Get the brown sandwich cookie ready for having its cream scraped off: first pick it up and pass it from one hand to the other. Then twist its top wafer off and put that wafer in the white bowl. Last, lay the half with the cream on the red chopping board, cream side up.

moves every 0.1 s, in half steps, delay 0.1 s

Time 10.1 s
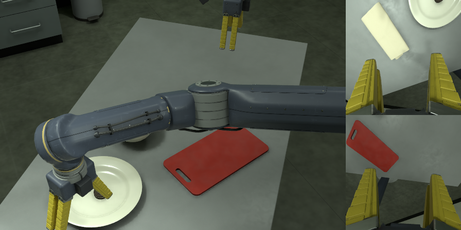C542 R540694564500600500527500596110e622643590 L441711411500600500566500575110e515667452

hold
R498502496500498504500 L499506509
R493506490499498509496 L499514524501498502492
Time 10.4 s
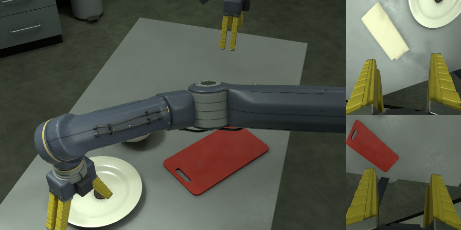C542 R540694564499600500527500596110e622643590 L441711411500600500566500576110e515667452

R486512482499496518500 L498528546502496504500
R478518473501492528497 L495542570504492505488
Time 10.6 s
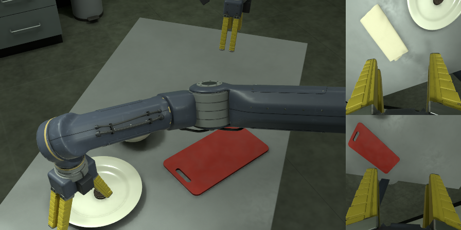C542 R539694562495600500526502596106e623645590 L440713415499600500565500576103e516668454

R475522467501490534500 L495552585504492505500
R474522465500490535497 L494554589504492505493
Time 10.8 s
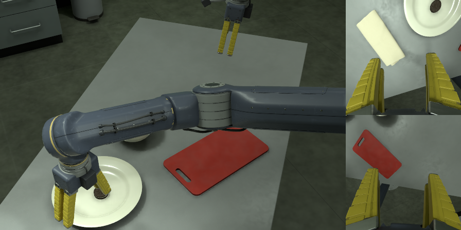C542 R537697559484599500522504597103e625649592 L440719423497600502562500578096e518672457

R474520465498490536500 L495554591505492507500
R476520464498488538497 L495554591505492507493
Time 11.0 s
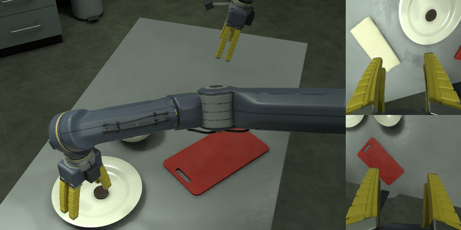C542 R534699555471596499518507598101e627656593 L439725433496600503560500580090e521677461

R476520464498488538500 L497556590503492507500
R474522465498490538496 L496556588503492507493
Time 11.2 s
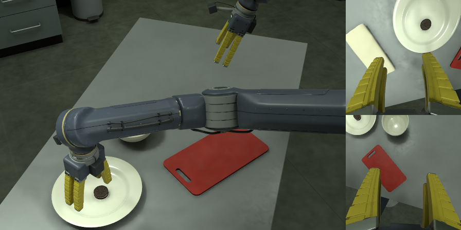C542 R531701551458591497513509599098e629663594 L439731443493600504557500582084e524681465

R474522465498490538500e525590492 L495556587505492507500
R476520464498490538497 L494554583505492507493
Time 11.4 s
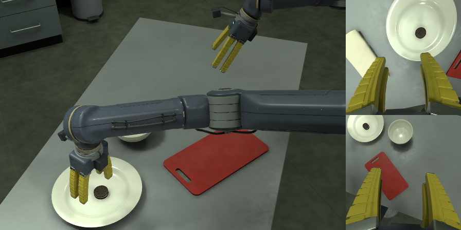C542 R528703548447584495508511599094e631671594 L438737453491599505555501584077e527685468

R476520464500490537500 L495558576505492507500
R474520465500488537497 L496562569505494507493
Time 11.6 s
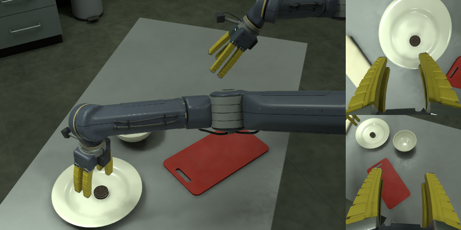C542 R526705544436576493502512599092e634681592 L438743462489599506552500585071e529687470

R474522463498488538500 L496566556504496505500
R476522464498490538500 L496568543502496504497
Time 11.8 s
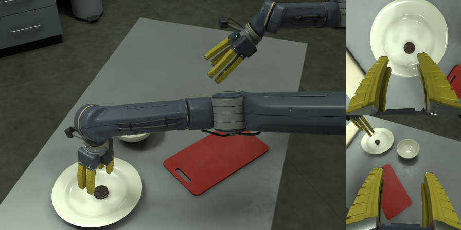C542 R523707540427567489496511599089e636689590 L438750469487599508550500586065e531689471

R480518469499492533500 L498558525
R486512478499494524500 L499542509
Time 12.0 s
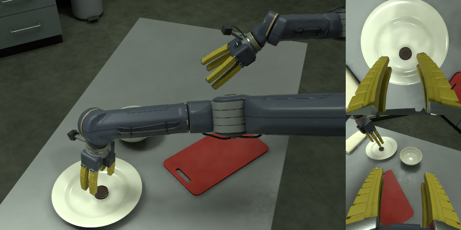C542 R520710536419557486491511599089e639698587 L437758473486599507549500587063e531691470

R493508488499496513500 L497524499
hold
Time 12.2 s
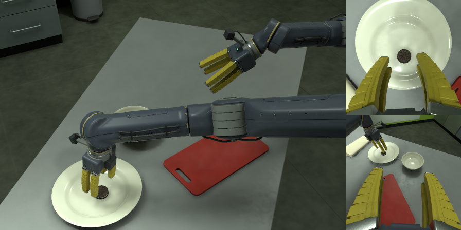C542 R519711534415551485488510599089e641703585 L437761474486599507549500587063e531693469

R500502500 L500500500
hold
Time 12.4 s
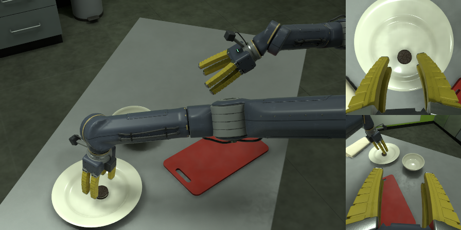C542 R519711534415550484488510599089e642705584 L437762474486599508549500587063e531693468

L500500500501500502497
L500504500500500500497
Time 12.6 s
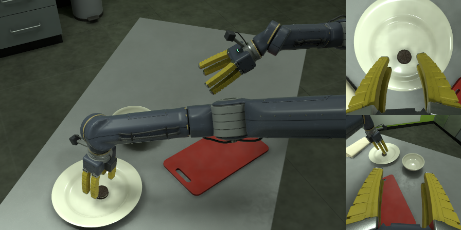C542 R519711534415550484488510599089e642705584 L437762474485599508549500587063e531693468

L500508500
L500516500499500498496
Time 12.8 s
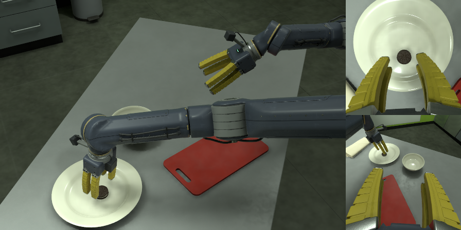C542 R519711534415550484488510599089e642705584 L437763474486599508549500587061e532693468

L501526502499500498493
L501532502
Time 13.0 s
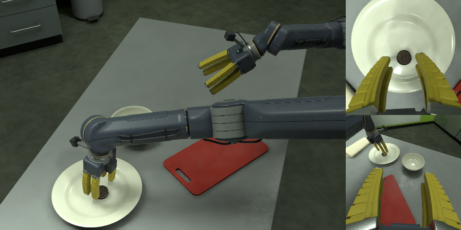C542 R519711534415550484488510599089e642705584 L437764474486599508549500587058e531693467

L501534502499500498500
L501528502
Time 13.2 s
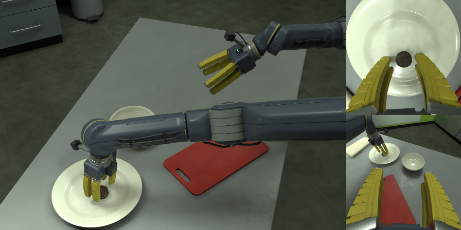C542 R519711534415550484488510599089e642705584 L437768474487599507549500587054e530694465

L499518503500500500476
L500510500
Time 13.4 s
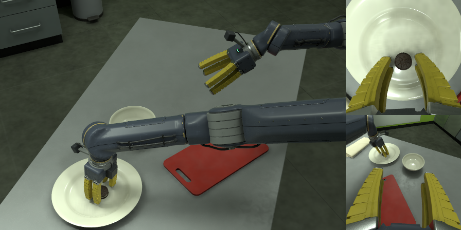C542 R519711534415550484488510599089e642705584 L438771474488599507549500587052e529694463

L500506500
hold
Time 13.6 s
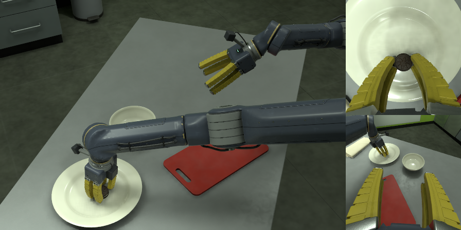C542 R519711534415550484488510599089e642705584 L438772474487599507549500587036e529694462

hold
R496502495502500504497 L500486500501504497500
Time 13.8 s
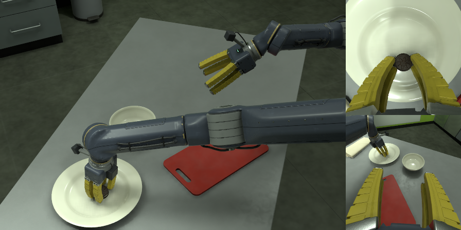C542 R519711534415550484488510599089e642705584 L437772474487599507549500587035e529694462

R492504491501498508494 L501464502501508497500
R484508483500496515500 L508434509503516497500
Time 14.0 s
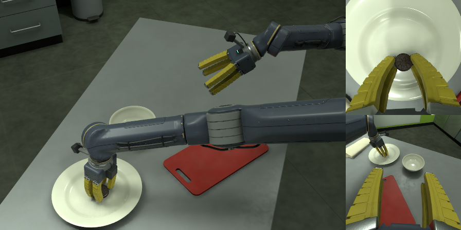C542 R519711534414549484488510599089e642705584 L438771474488599507550499587034e528694462

R479512476499494522491 L521416519506522493500
R474516470498492527500 L535410531505528491500
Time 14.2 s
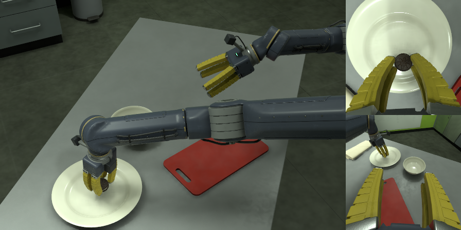C542 R516712531411543483485509598086e642708582 L439762476490599510556497583034e530692466

R472514469499492529495 L546414541507530491500
R472514470500492530500 L552418552507530491500
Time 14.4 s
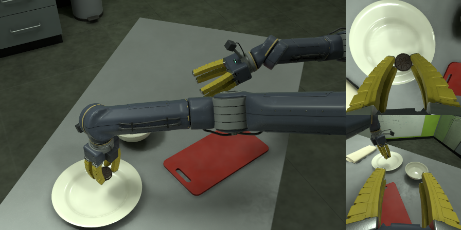C542 R513714528408534479481508598078e643713578 L443752479493599514565494576034e532690472

R472516469500492530495 L554424551506532489500
R468516466500492530500 L557426552506532489500
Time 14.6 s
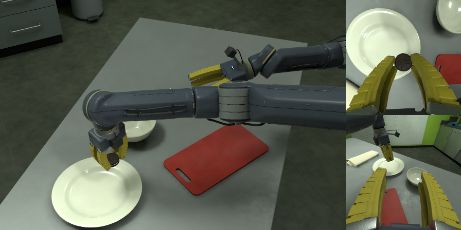C542 R510716525406524477477505597075e643717574 L449743485498599517573490568034e535688479

R464516465499492529495 L559426553506532489500
R452514464498492527500 L558426556506532489500
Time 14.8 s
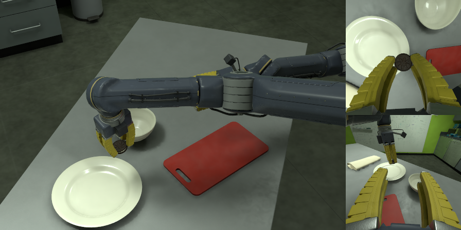C542 R506717521405513473474503596071e643721569 L455735490503598519580486559034e538684484

R440514460499494524495 L558426556506532489500
R431508464500498515500 L558428554506530489500
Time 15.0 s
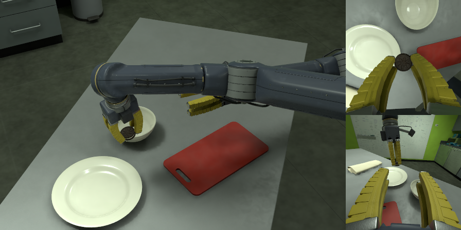C542 R501719517405504471470500596066e640723564 L461727497509597521586482548034e541680490

R434502473500500506500 L556432550507528491500
R450498484 L542446539505522491500
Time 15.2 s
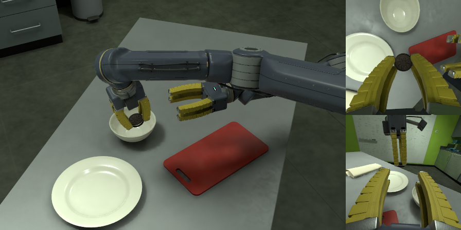C542 R493720513405500470470499595064e634723557 L468720502514596522590478538034e544673495

R467500490 L528464525502516495500
R485500495 L512482512
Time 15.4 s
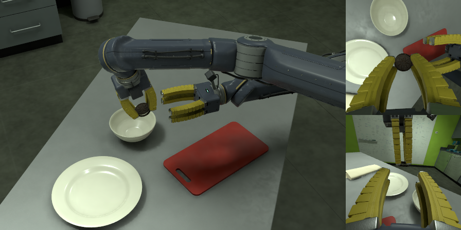C542 R488719512405499470470499595064e628721554 L472714506518596523592476531034e546668499

R496500500499500498497 L504494505
R498500501500500500497
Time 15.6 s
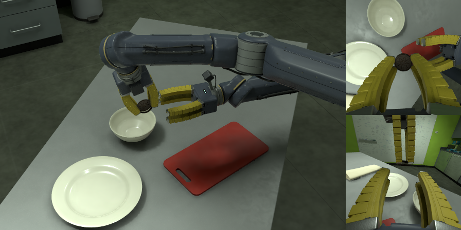C542 R487720512405499470470499595064e627720553 L473713507519596522592475529034e547665500

R500500500500500500500
R500500500
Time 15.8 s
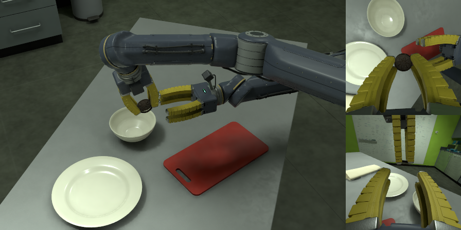C542 R487719512405499470470499595062e626719553 L473713507519596522592475529034e547665500

R500500500
hold
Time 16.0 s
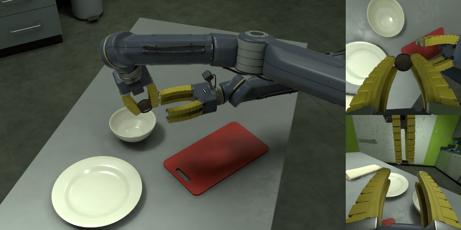C542 R487719512405500470470499595062e626719553 L473713507519596523592475529034e547665500

hold
hold
R488500497
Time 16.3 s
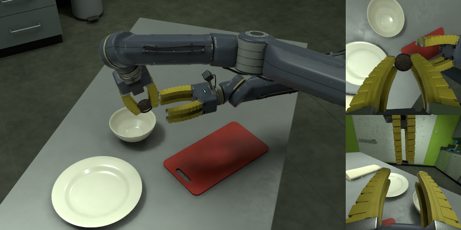C542 R487719511405500470470499595062e626719553 L473713507519596523592475529034e547665500

R475500493500500500497
R462502488
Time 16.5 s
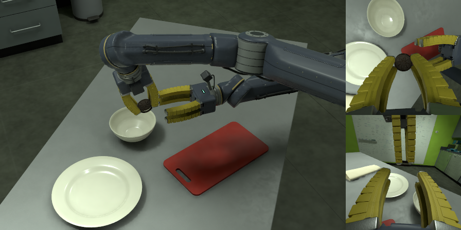C542 R486719511405499470470499595062e625719552 L473713507519596522592475529034e547665500

R455502486
R455500486
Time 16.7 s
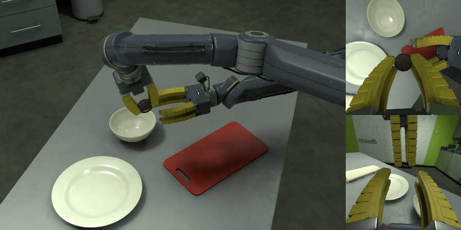C542 R481720510405499469469499595059e622717550 L473713507519596522592475529034e547665500

R463500490
R475500493
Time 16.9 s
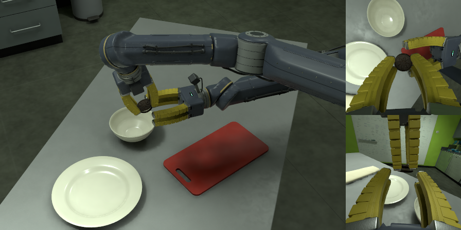C542 R476720508405499469469499595059e617713547 L473713507519596522592475529034e547665500

R482500494500502500481
hold
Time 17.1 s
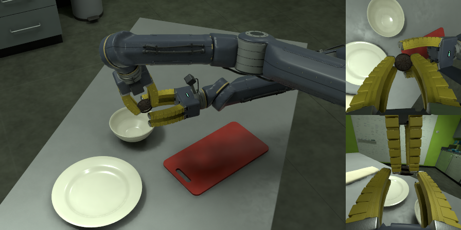C542 R474720508405499470470499595057e614711544 L473713507519596522592475529034e547665500

R496500500
hold
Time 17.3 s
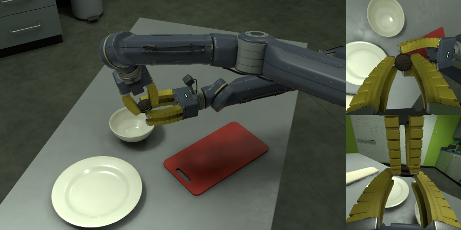C542 R473720507405499470470499595043e613710543 L473713507519596522592475529034e547665500

hold
hold
L501500502500500500521
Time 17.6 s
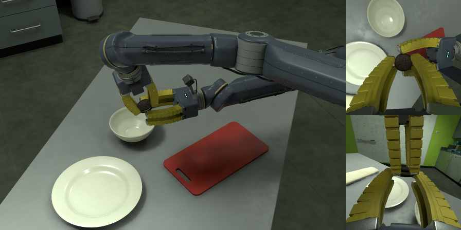C542 R473720507405499470470499595043e613710543 L473713507519596522592475529034e547665500

hold
R499500498
hold
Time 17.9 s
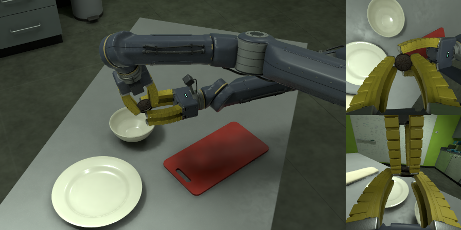C542 R473720507405499470470499595043e613710543 L473713507519596522592475529034e547665500

hold
hold
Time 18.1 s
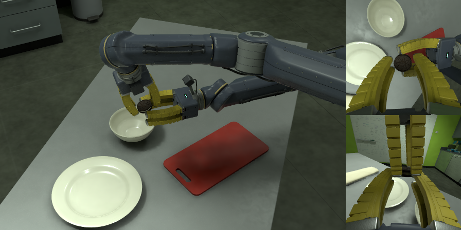C542 R473720507405499470470499595043e613711543 L473713507519596522592475529054e547665500

hold
hold
R500500500500498500494 L499498498500502500500
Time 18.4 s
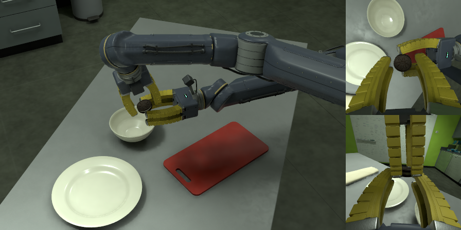C542 R473720507405499470470499595043e613710543 L473713507519596522592475529055e547665500

L499494498500506500500
L497488499498514501500
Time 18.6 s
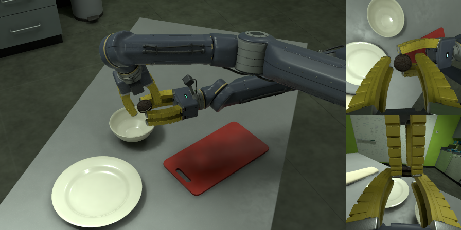C542 R473720507405499470470499595043e613710543 L473713507519596522593475529055e547665500

L495482498496522500500
L495482498496528502500
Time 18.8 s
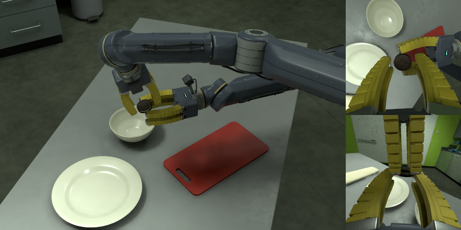C542 R473720507405499469469499595043e613710543 L472712507520596521594475524055e546663500

L495486498496530502500
L497492499496530502500
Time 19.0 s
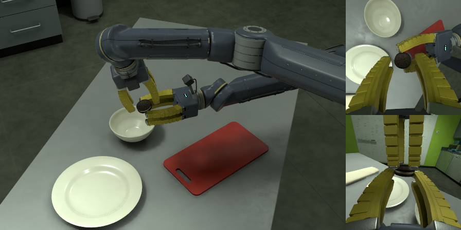C542 R473720507405499469469499595042e613710543 L472710507521596517596476514055e545660500

L496492500496528502500
L498494501496524502500
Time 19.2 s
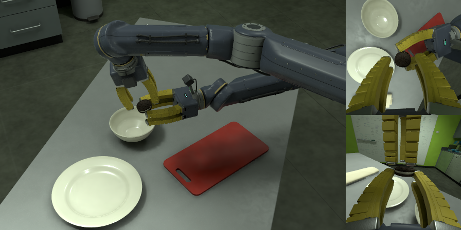C542 R473720507405499469469499595042e613710543 L471709506523596514597477504055e544658499

L500498500498516501500
L500500500500508500500
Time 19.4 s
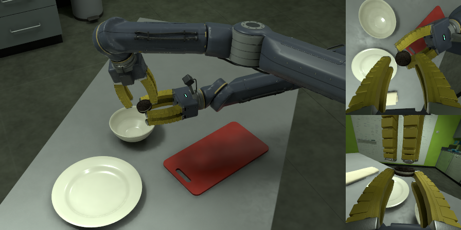C542 R473720507405499469469499595042e613710543 L471708506523597511597477497055e543657498

hold
hold
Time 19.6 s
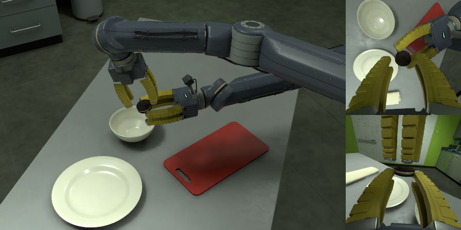C542 R473720507405499469469499595042e613710543 L471708506524597509597477492055e543656498

hold
L501504502
L503510501498500501497
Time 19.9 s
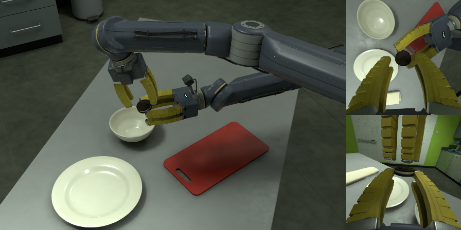C542 R473720507405499469469499595042e613710543 L471708506524597509597477491055e543656498

L505520502
L505526502500502500496
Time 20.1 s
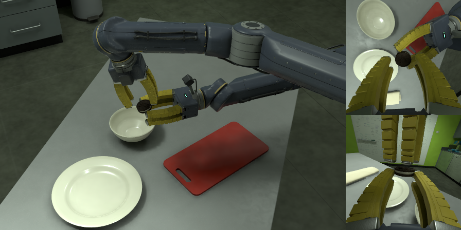C542 R473720507405499469469499595042e613710543 L471709507524597509597477492055e543657499

L505524502
L504516500
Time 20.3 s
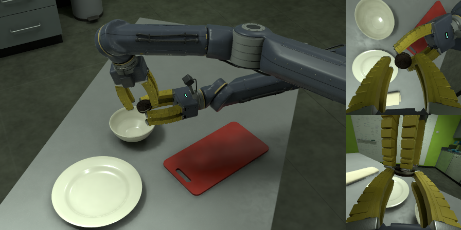C542 R473720507405499469469499595042e613710543 L472712507524597508597477491055e544659499

L503508501
L501504502
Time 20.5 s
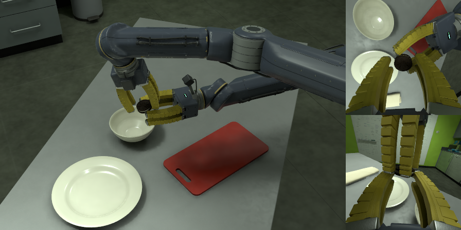C542 R473720507405499469469499595042e613710543 L472714507524597508597477491055e545661499

L500502500500500500475
hold
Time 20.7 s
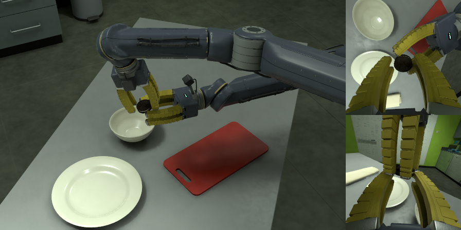C542 R473720507405499469469499595042e613710543 L473714507524597508597477491052e545661499

hold
hold
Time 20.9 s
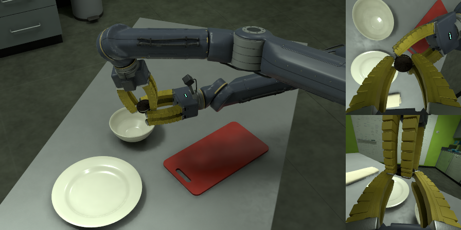C542 R473720507405499469469499595042e613710543 L473714507523597508597477491037e545661499

hold
hold
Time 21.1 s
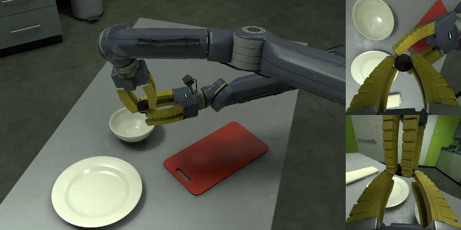C542 R473720507405499469469499595042e613710543 L473714507524597508597477491034e545661499

L500502500500492500500
L500502500497486499500
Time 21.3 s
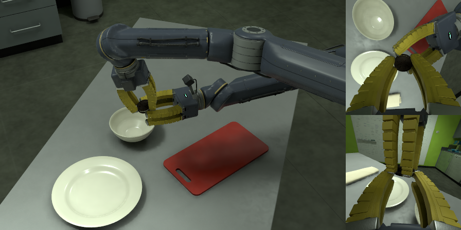C542 R473720507405499469469499595042e613710543 L473714507524597508597477491034e545661499

L501500502495476498500
L500500500492468497500
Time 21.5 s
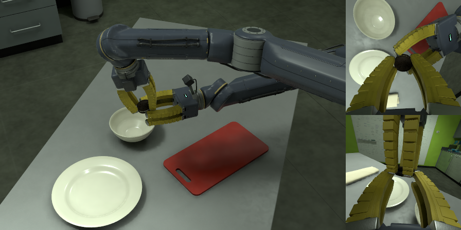C542 R473720507405499469469499595042e613710543 L472714507523597509597477496034e545661499

L502502499492464497500
L500502500492462497500
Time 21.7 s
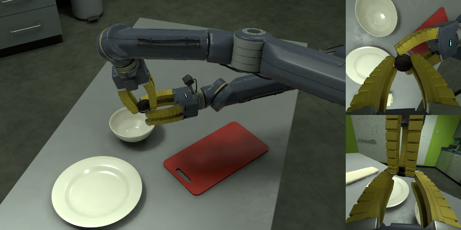C542 R473720507405499469469499595042e613710543 L473714507523597509597476508034e545662499

L501502502490464496500
L500502500490464496500
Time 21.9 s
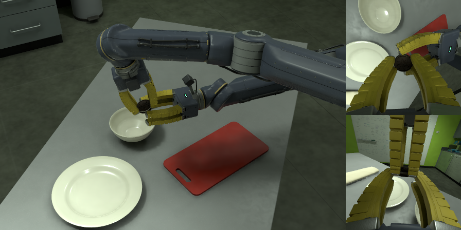C542 R473720507405499469469499595042e613710543 L473714507523597509595475519034e545664498

L500500500492462497500
L500500500492462497500
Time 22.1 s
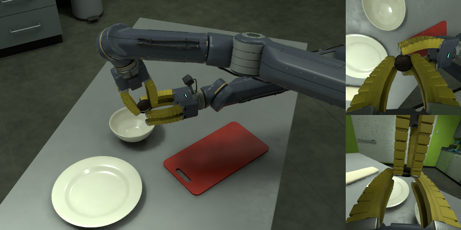C542 R473720507405499469469499595042e613710543 L472714507524597508590475537034e544665498

L500500500492464497500e501496502
L500500500492466497500e502490504
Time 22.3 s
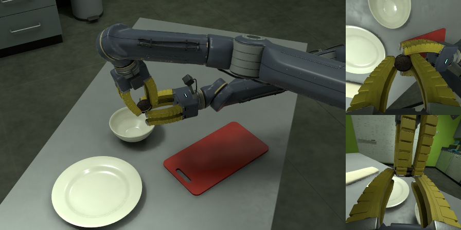C542 R473720507405499469469499595042e613710543 L472714507523597509585475547034e544666498

L497486499495474498500
L495474498496486500500
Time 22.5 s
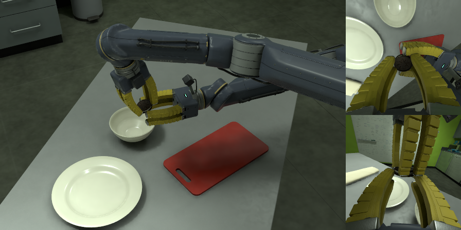C542 R473720507405499469469499595042e613710543 L472714507524597509577476559034e544665498

L495474498
L496482500
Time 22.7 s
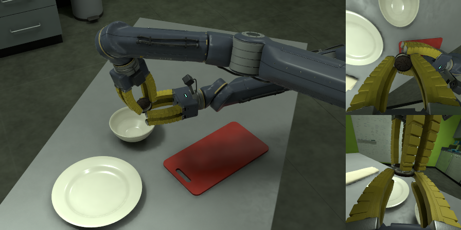C542 R473720507405499469469499595042e613710543 L472711507523597509571477566034e544663498

hold
L499496498
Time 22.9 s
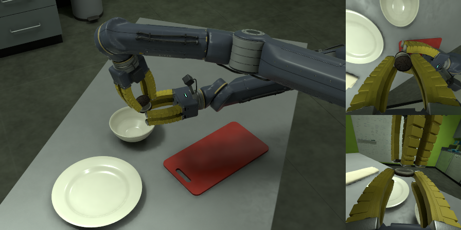C542 R473720507405499469469499595042e613710543 L471709507523597508571477567034e543662498

hold
hold
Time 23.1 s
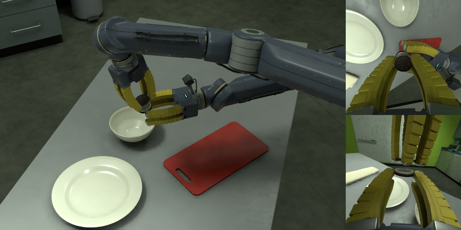C542 R473720507405499469469499595042e613710543 L471709506523597508571477566034e543662498

R509506505502502495500 L497490499
R521512509503502488500 L494482500501500502500
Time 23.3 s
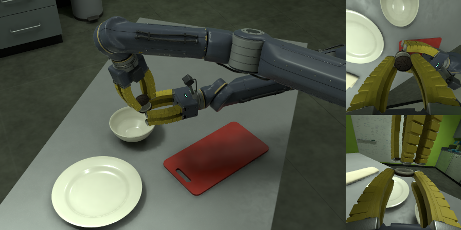C542 R473720507405499469469499595042e613710543 L471709506523597509571477566034e543661498

R536522513506500478500 L488478507504498509500
R546530517509500470500 L483484516506498515500
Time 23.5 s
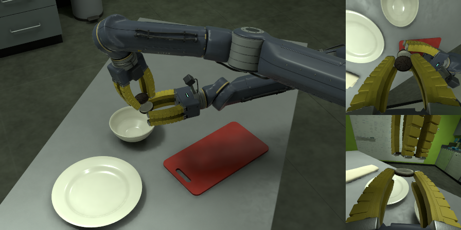C542 R475721508405504471470499596042e615711546 L471707506523597509571477566034e543660498

R554534520509502466500 L480510530509498520500
R556536520510500463500 L479540543510498524500
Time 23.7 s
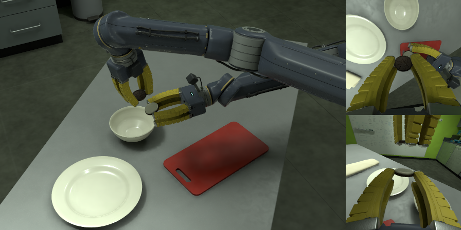C542 R480724510405515471471499596042e618710553 L469705508517598511572480566034e544661498

R554536520510500463500 L482560549510498524500
R554536520510500463500e505444563 L484564550511496526500
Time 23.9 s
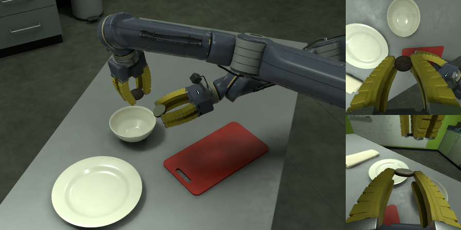C542 R486728512408528473472499596042e620708560 L466708512509599514573484566034e546667499

R556534520510500463500 L483564548511496526500
R557534522510500461500 L483564548512496523500
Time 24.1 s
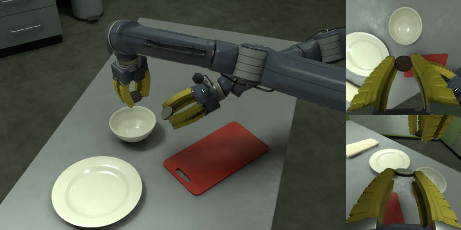C542 R490731514411538474472500596042e621703566 L465714517503599517574487566034e549675499

R554536520510502461500 L485564546511498521500
R554536520510502461500 L486562543509498522500
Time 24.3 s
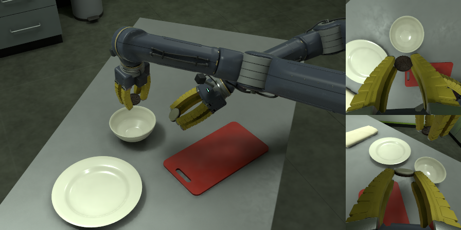C542 R498736516418553477472500596042e622698571 L463722523492597521574491567034e552680499

R557538522510502463500 L486562543509498520500
R557540522510500463500 L487562542507498517500
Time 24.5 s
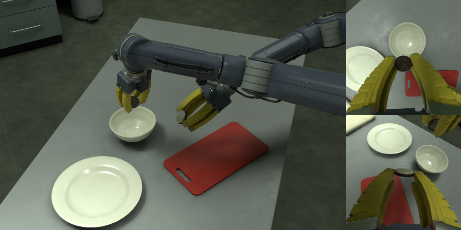C542 R504740518426564480474500596042e622693574 L461729528485596524574495567034e555685500

R556548520510500461500 L488560538505498513500
R556556520510502461500 L487560536505498511500
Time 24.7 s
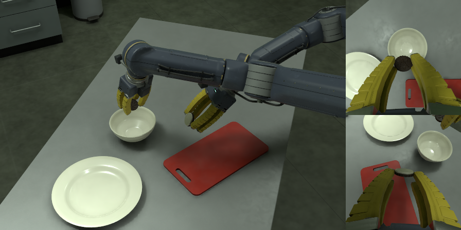C542 R511744521435574483474500597042e621690577 L460735532479594527574497568034e556688499

R549566518510502467500 L487556531
R541570515508500473500e492500492 L492550527502500506500
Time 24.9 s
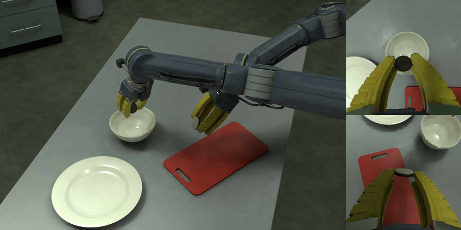C542 R517750523446583486475500597042e620687577 L458742536475593528573499568034e556690498

R526558511504500483500e494506492 L494536518
R512536503501500493500 L496522510
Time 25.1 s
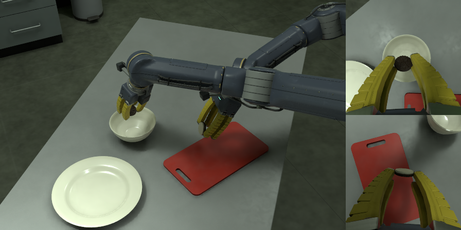C542 R521758525455588488475500597042e620687576 L457747539474592528573500568034e555691497

R504518500 L497510503
hold
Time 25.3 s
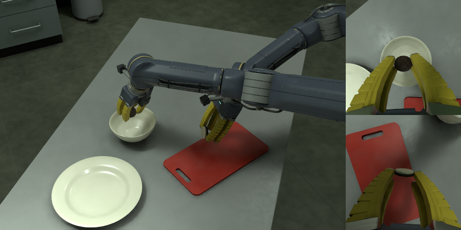C542 R523762525457590489475500597042e620689576 L457750541473592528573500568034e554691496

hold
R500500500
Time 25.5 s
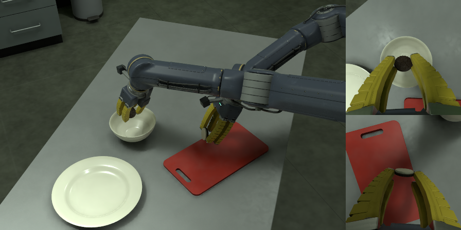C542 R523763525457590489475500597042e620689575 L457750541473592529573500568034e554691496

hold
L501506502
L501516502
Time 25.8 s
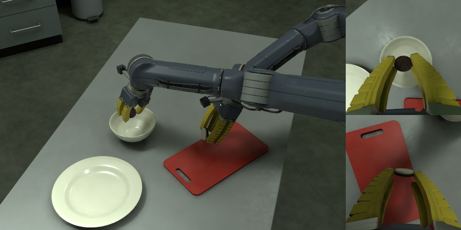C542 R523763525457590489475500597042e620689575 L457750541473592529573500568034e554691496

L501532502
L502548504
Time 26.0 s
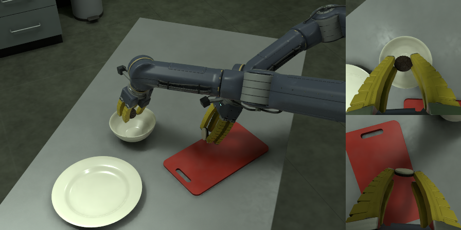C542 R523763525457590489475500597042e620689575 L457751541473592529573500568034e554691496

L500554504501500502500
L500550504
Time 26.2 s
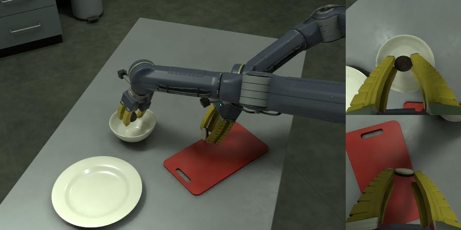C542 R523763525457590489475500597042e620689575 L457757541473592528573500568034e553693494

L502542504503500501500
L501534502
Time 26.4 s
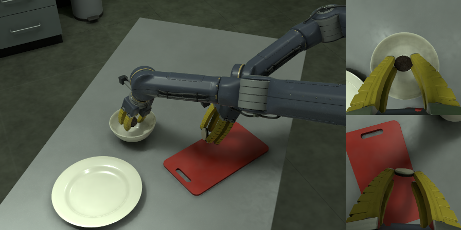C542 R523763525457590489475500597042e620689575 L457763542473592529573500568034e551694492

L500526500
L500518500
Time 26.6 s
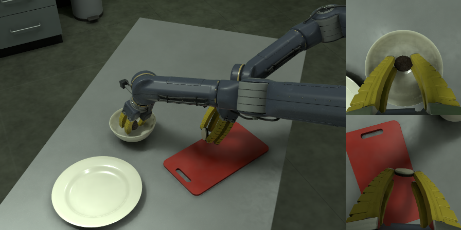C542 R523763525457590489475500597042e620689575 L457767542473592529573500568034e550695491

L500510500500500500514
L500502500500500500509
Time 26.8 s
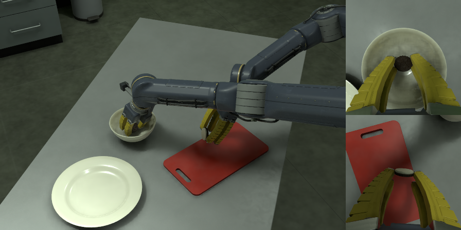C542 R523763525457590489475500597042e620689575 L457768542473592529573500568034e550695489

hold
hold
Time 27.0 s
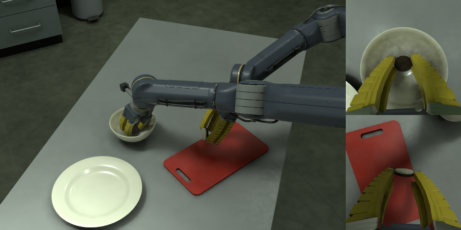C542 R523763525457590489475500597042e620689575 L457769542473592529573500568034e549695489

hold
hold
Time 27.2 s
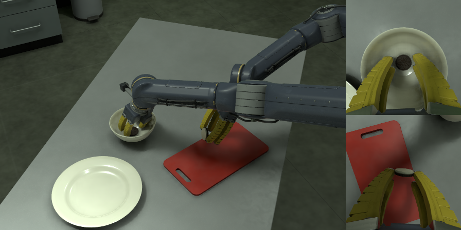C542 R523763525457590489475500597042e620689575 L457769542473592530573500568045e549695489

hold
hold
R503508501499500498508 L500486500
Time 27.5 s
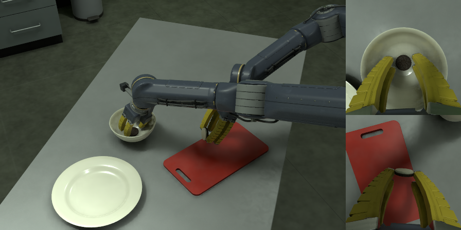C542 R523763525457590489475500597042e620689575 L457769542473592529573500568043e549695489

R505516502 L500468500
R510528502501500497500 L501440502
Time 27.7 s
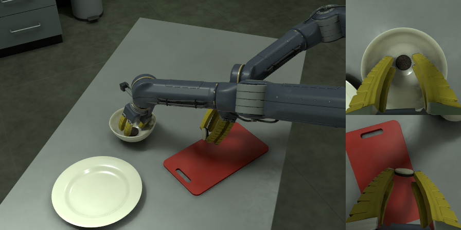C542 R523764525458590489475500597042e620689575 L457768542473592529573500568043e550695490

R517534504503500497500 L500418500
R524526505502500495500 L495406504501500502500
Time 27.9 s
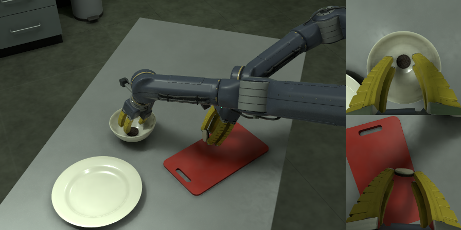C542 R524766526459590489475500597043e620691575 L457762542472591530573500568043e552694493

R527516508503500492500 L489406509502500504507
R529508507503500488500 L476410521506500508500
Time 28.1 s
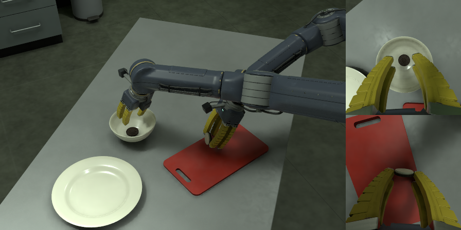C542 R527769526460591490475500597043e621692575 L457752542472591530573500568043e555691496

R529504507504500483500 L465414530511500515514
R529502507503500481500 L458420535514500518500
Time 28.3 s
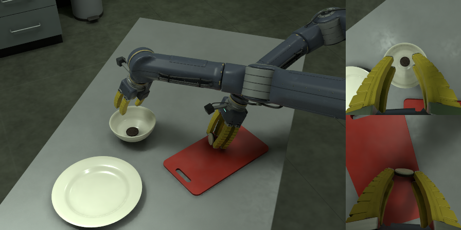C542 R530771527464593491475500597043e622692576 L454742544469590532573501568043e555687498

R529504507505500481500 L456428536515500520508
R527504508507500475500 L466446527513500514500
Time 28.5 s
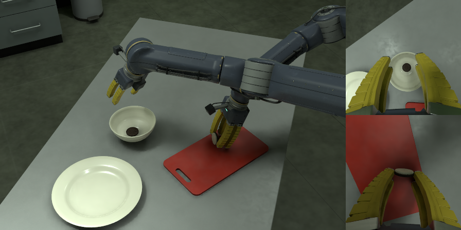C542 R532771527468595492475500597043e621690576 L451735547465587535573502568057e553683499

R527506508507500471500 L480466519508500509500
R526508506509500470500 L489486509
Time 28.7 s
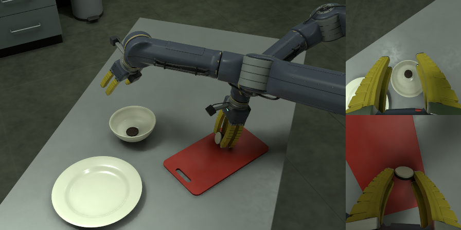C542 R536771529478597494475500597043e619688575 L446727552459582540573503568060e552681499

R525508507509500470500
R517504504507500475500
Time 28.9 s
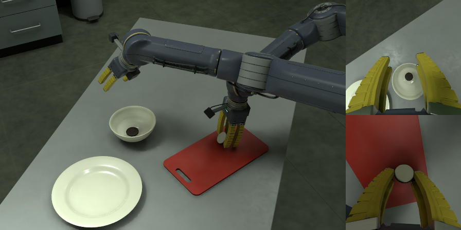C542 R539772529489599497475500597043e616686573 L445725553457580541573504568060e551680499

R510502502504500483500
R505500502
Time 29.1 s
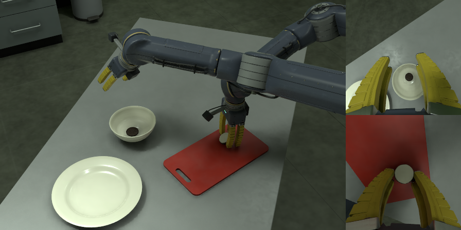C542 R541773530498600500475500597043e613684570 L445725553457580542573504568060e551680499

hold
hold
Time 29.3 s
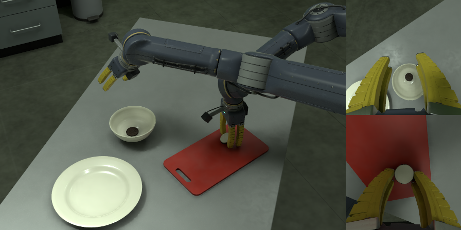C542 R542773530502600500475500597043e612684569 L445725553457580542573504568060e551680499

R500500500500500500515
hold
hold
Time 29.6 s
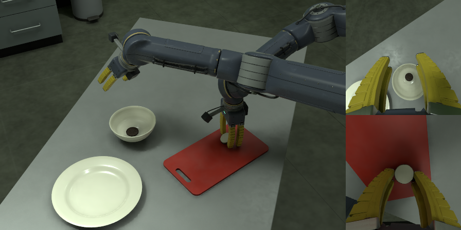C542 R542773530502600500475500597043e612684569 L445725553457580542573504568060e551680499

hold
hold
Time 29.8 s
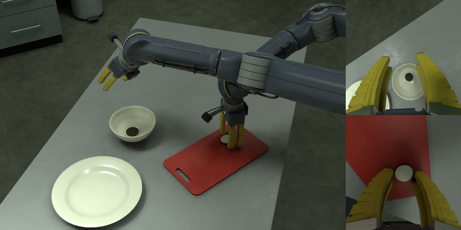C542 R542773530502600500475500597055e612684569 L445725553457580542573504568060e552680499

hold
R500498500
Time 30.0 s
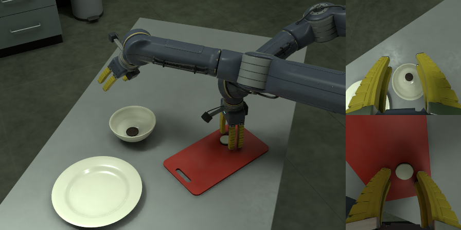C542 R542773530502600500475500597059e612684569 L445725553457580542573504568060e552680499

R500488500
R500472500500500500507
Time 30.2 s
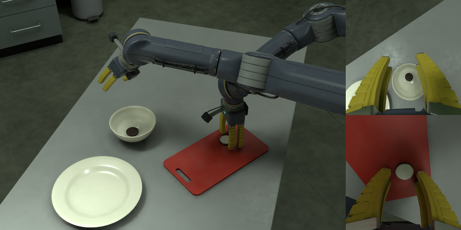C542 R542773530502600500475500597059e612684569 L445725553457580542573504568060e552680499

R500448504
R502428510500500500513
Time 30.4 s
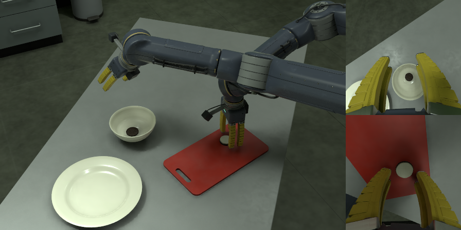C542 R542770530502600500475500597059e612682570 L445725553457580542573504568060e552680499

R505418522
R509416531499500498509
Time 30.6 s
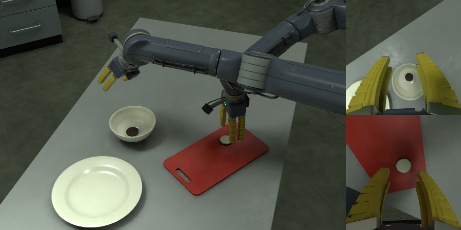C542 R542762531501600501475500597069e612677573 L445725553457580542573504568060e551680499

R509420537
R509428537
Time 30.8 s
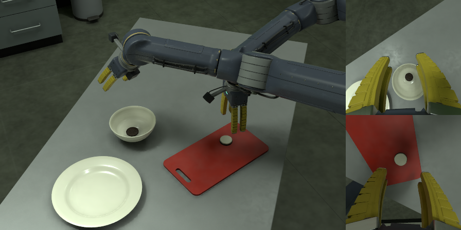C542 R543755533501600501475500597076e613670577 L445725553457580542573504568060e552680499

R508448529
R503468518
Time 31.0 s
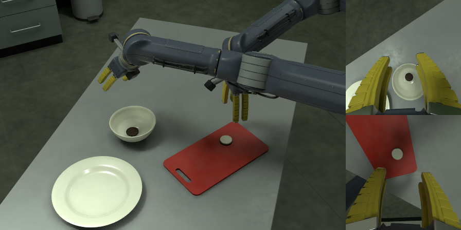C542 R544744538501600500475500597079e615665581 L445725553457580542573504568060e552680499

R501486508
R502496504
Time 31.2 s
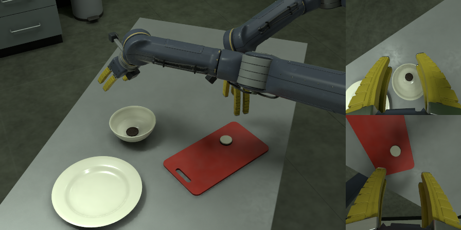C542 R545741540502600500475500597079e616662582 L445725553457580542573504568060e552680499

hold
hold
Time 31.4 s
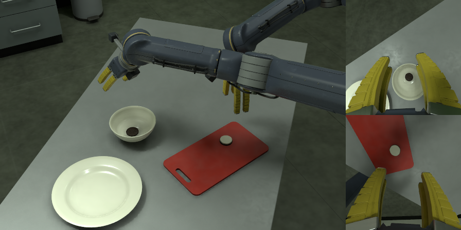C542 R545740541502600500475500597079e616661583 L445725553457580542573504568060e552680499

hold
hold
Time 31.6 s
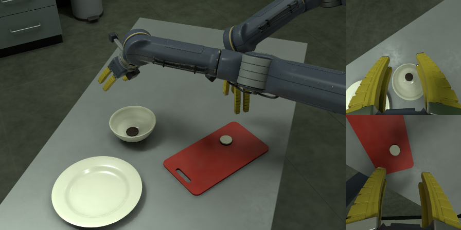C542 R545740541502600500475500597079e616661583 L445725553457580542573504568060e552680499

hold
hold
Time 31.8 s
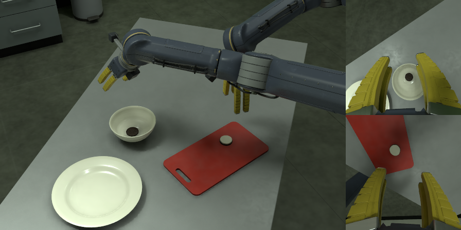C542 R545740541502600500475500597079e616661583 L445725553457580542573504568060e552680499

hold
hold
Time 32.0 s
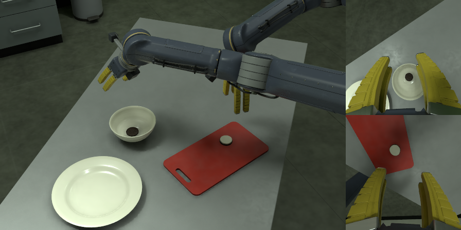C542 R545740541502600500475500597079e616661583 L445725553457580542573504568060e552680499

hold
hold
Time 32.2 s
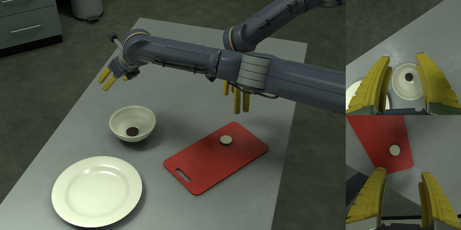C542 R545740541502600500475500597079e616661583 L445725553457580542573504568060e552680499

done
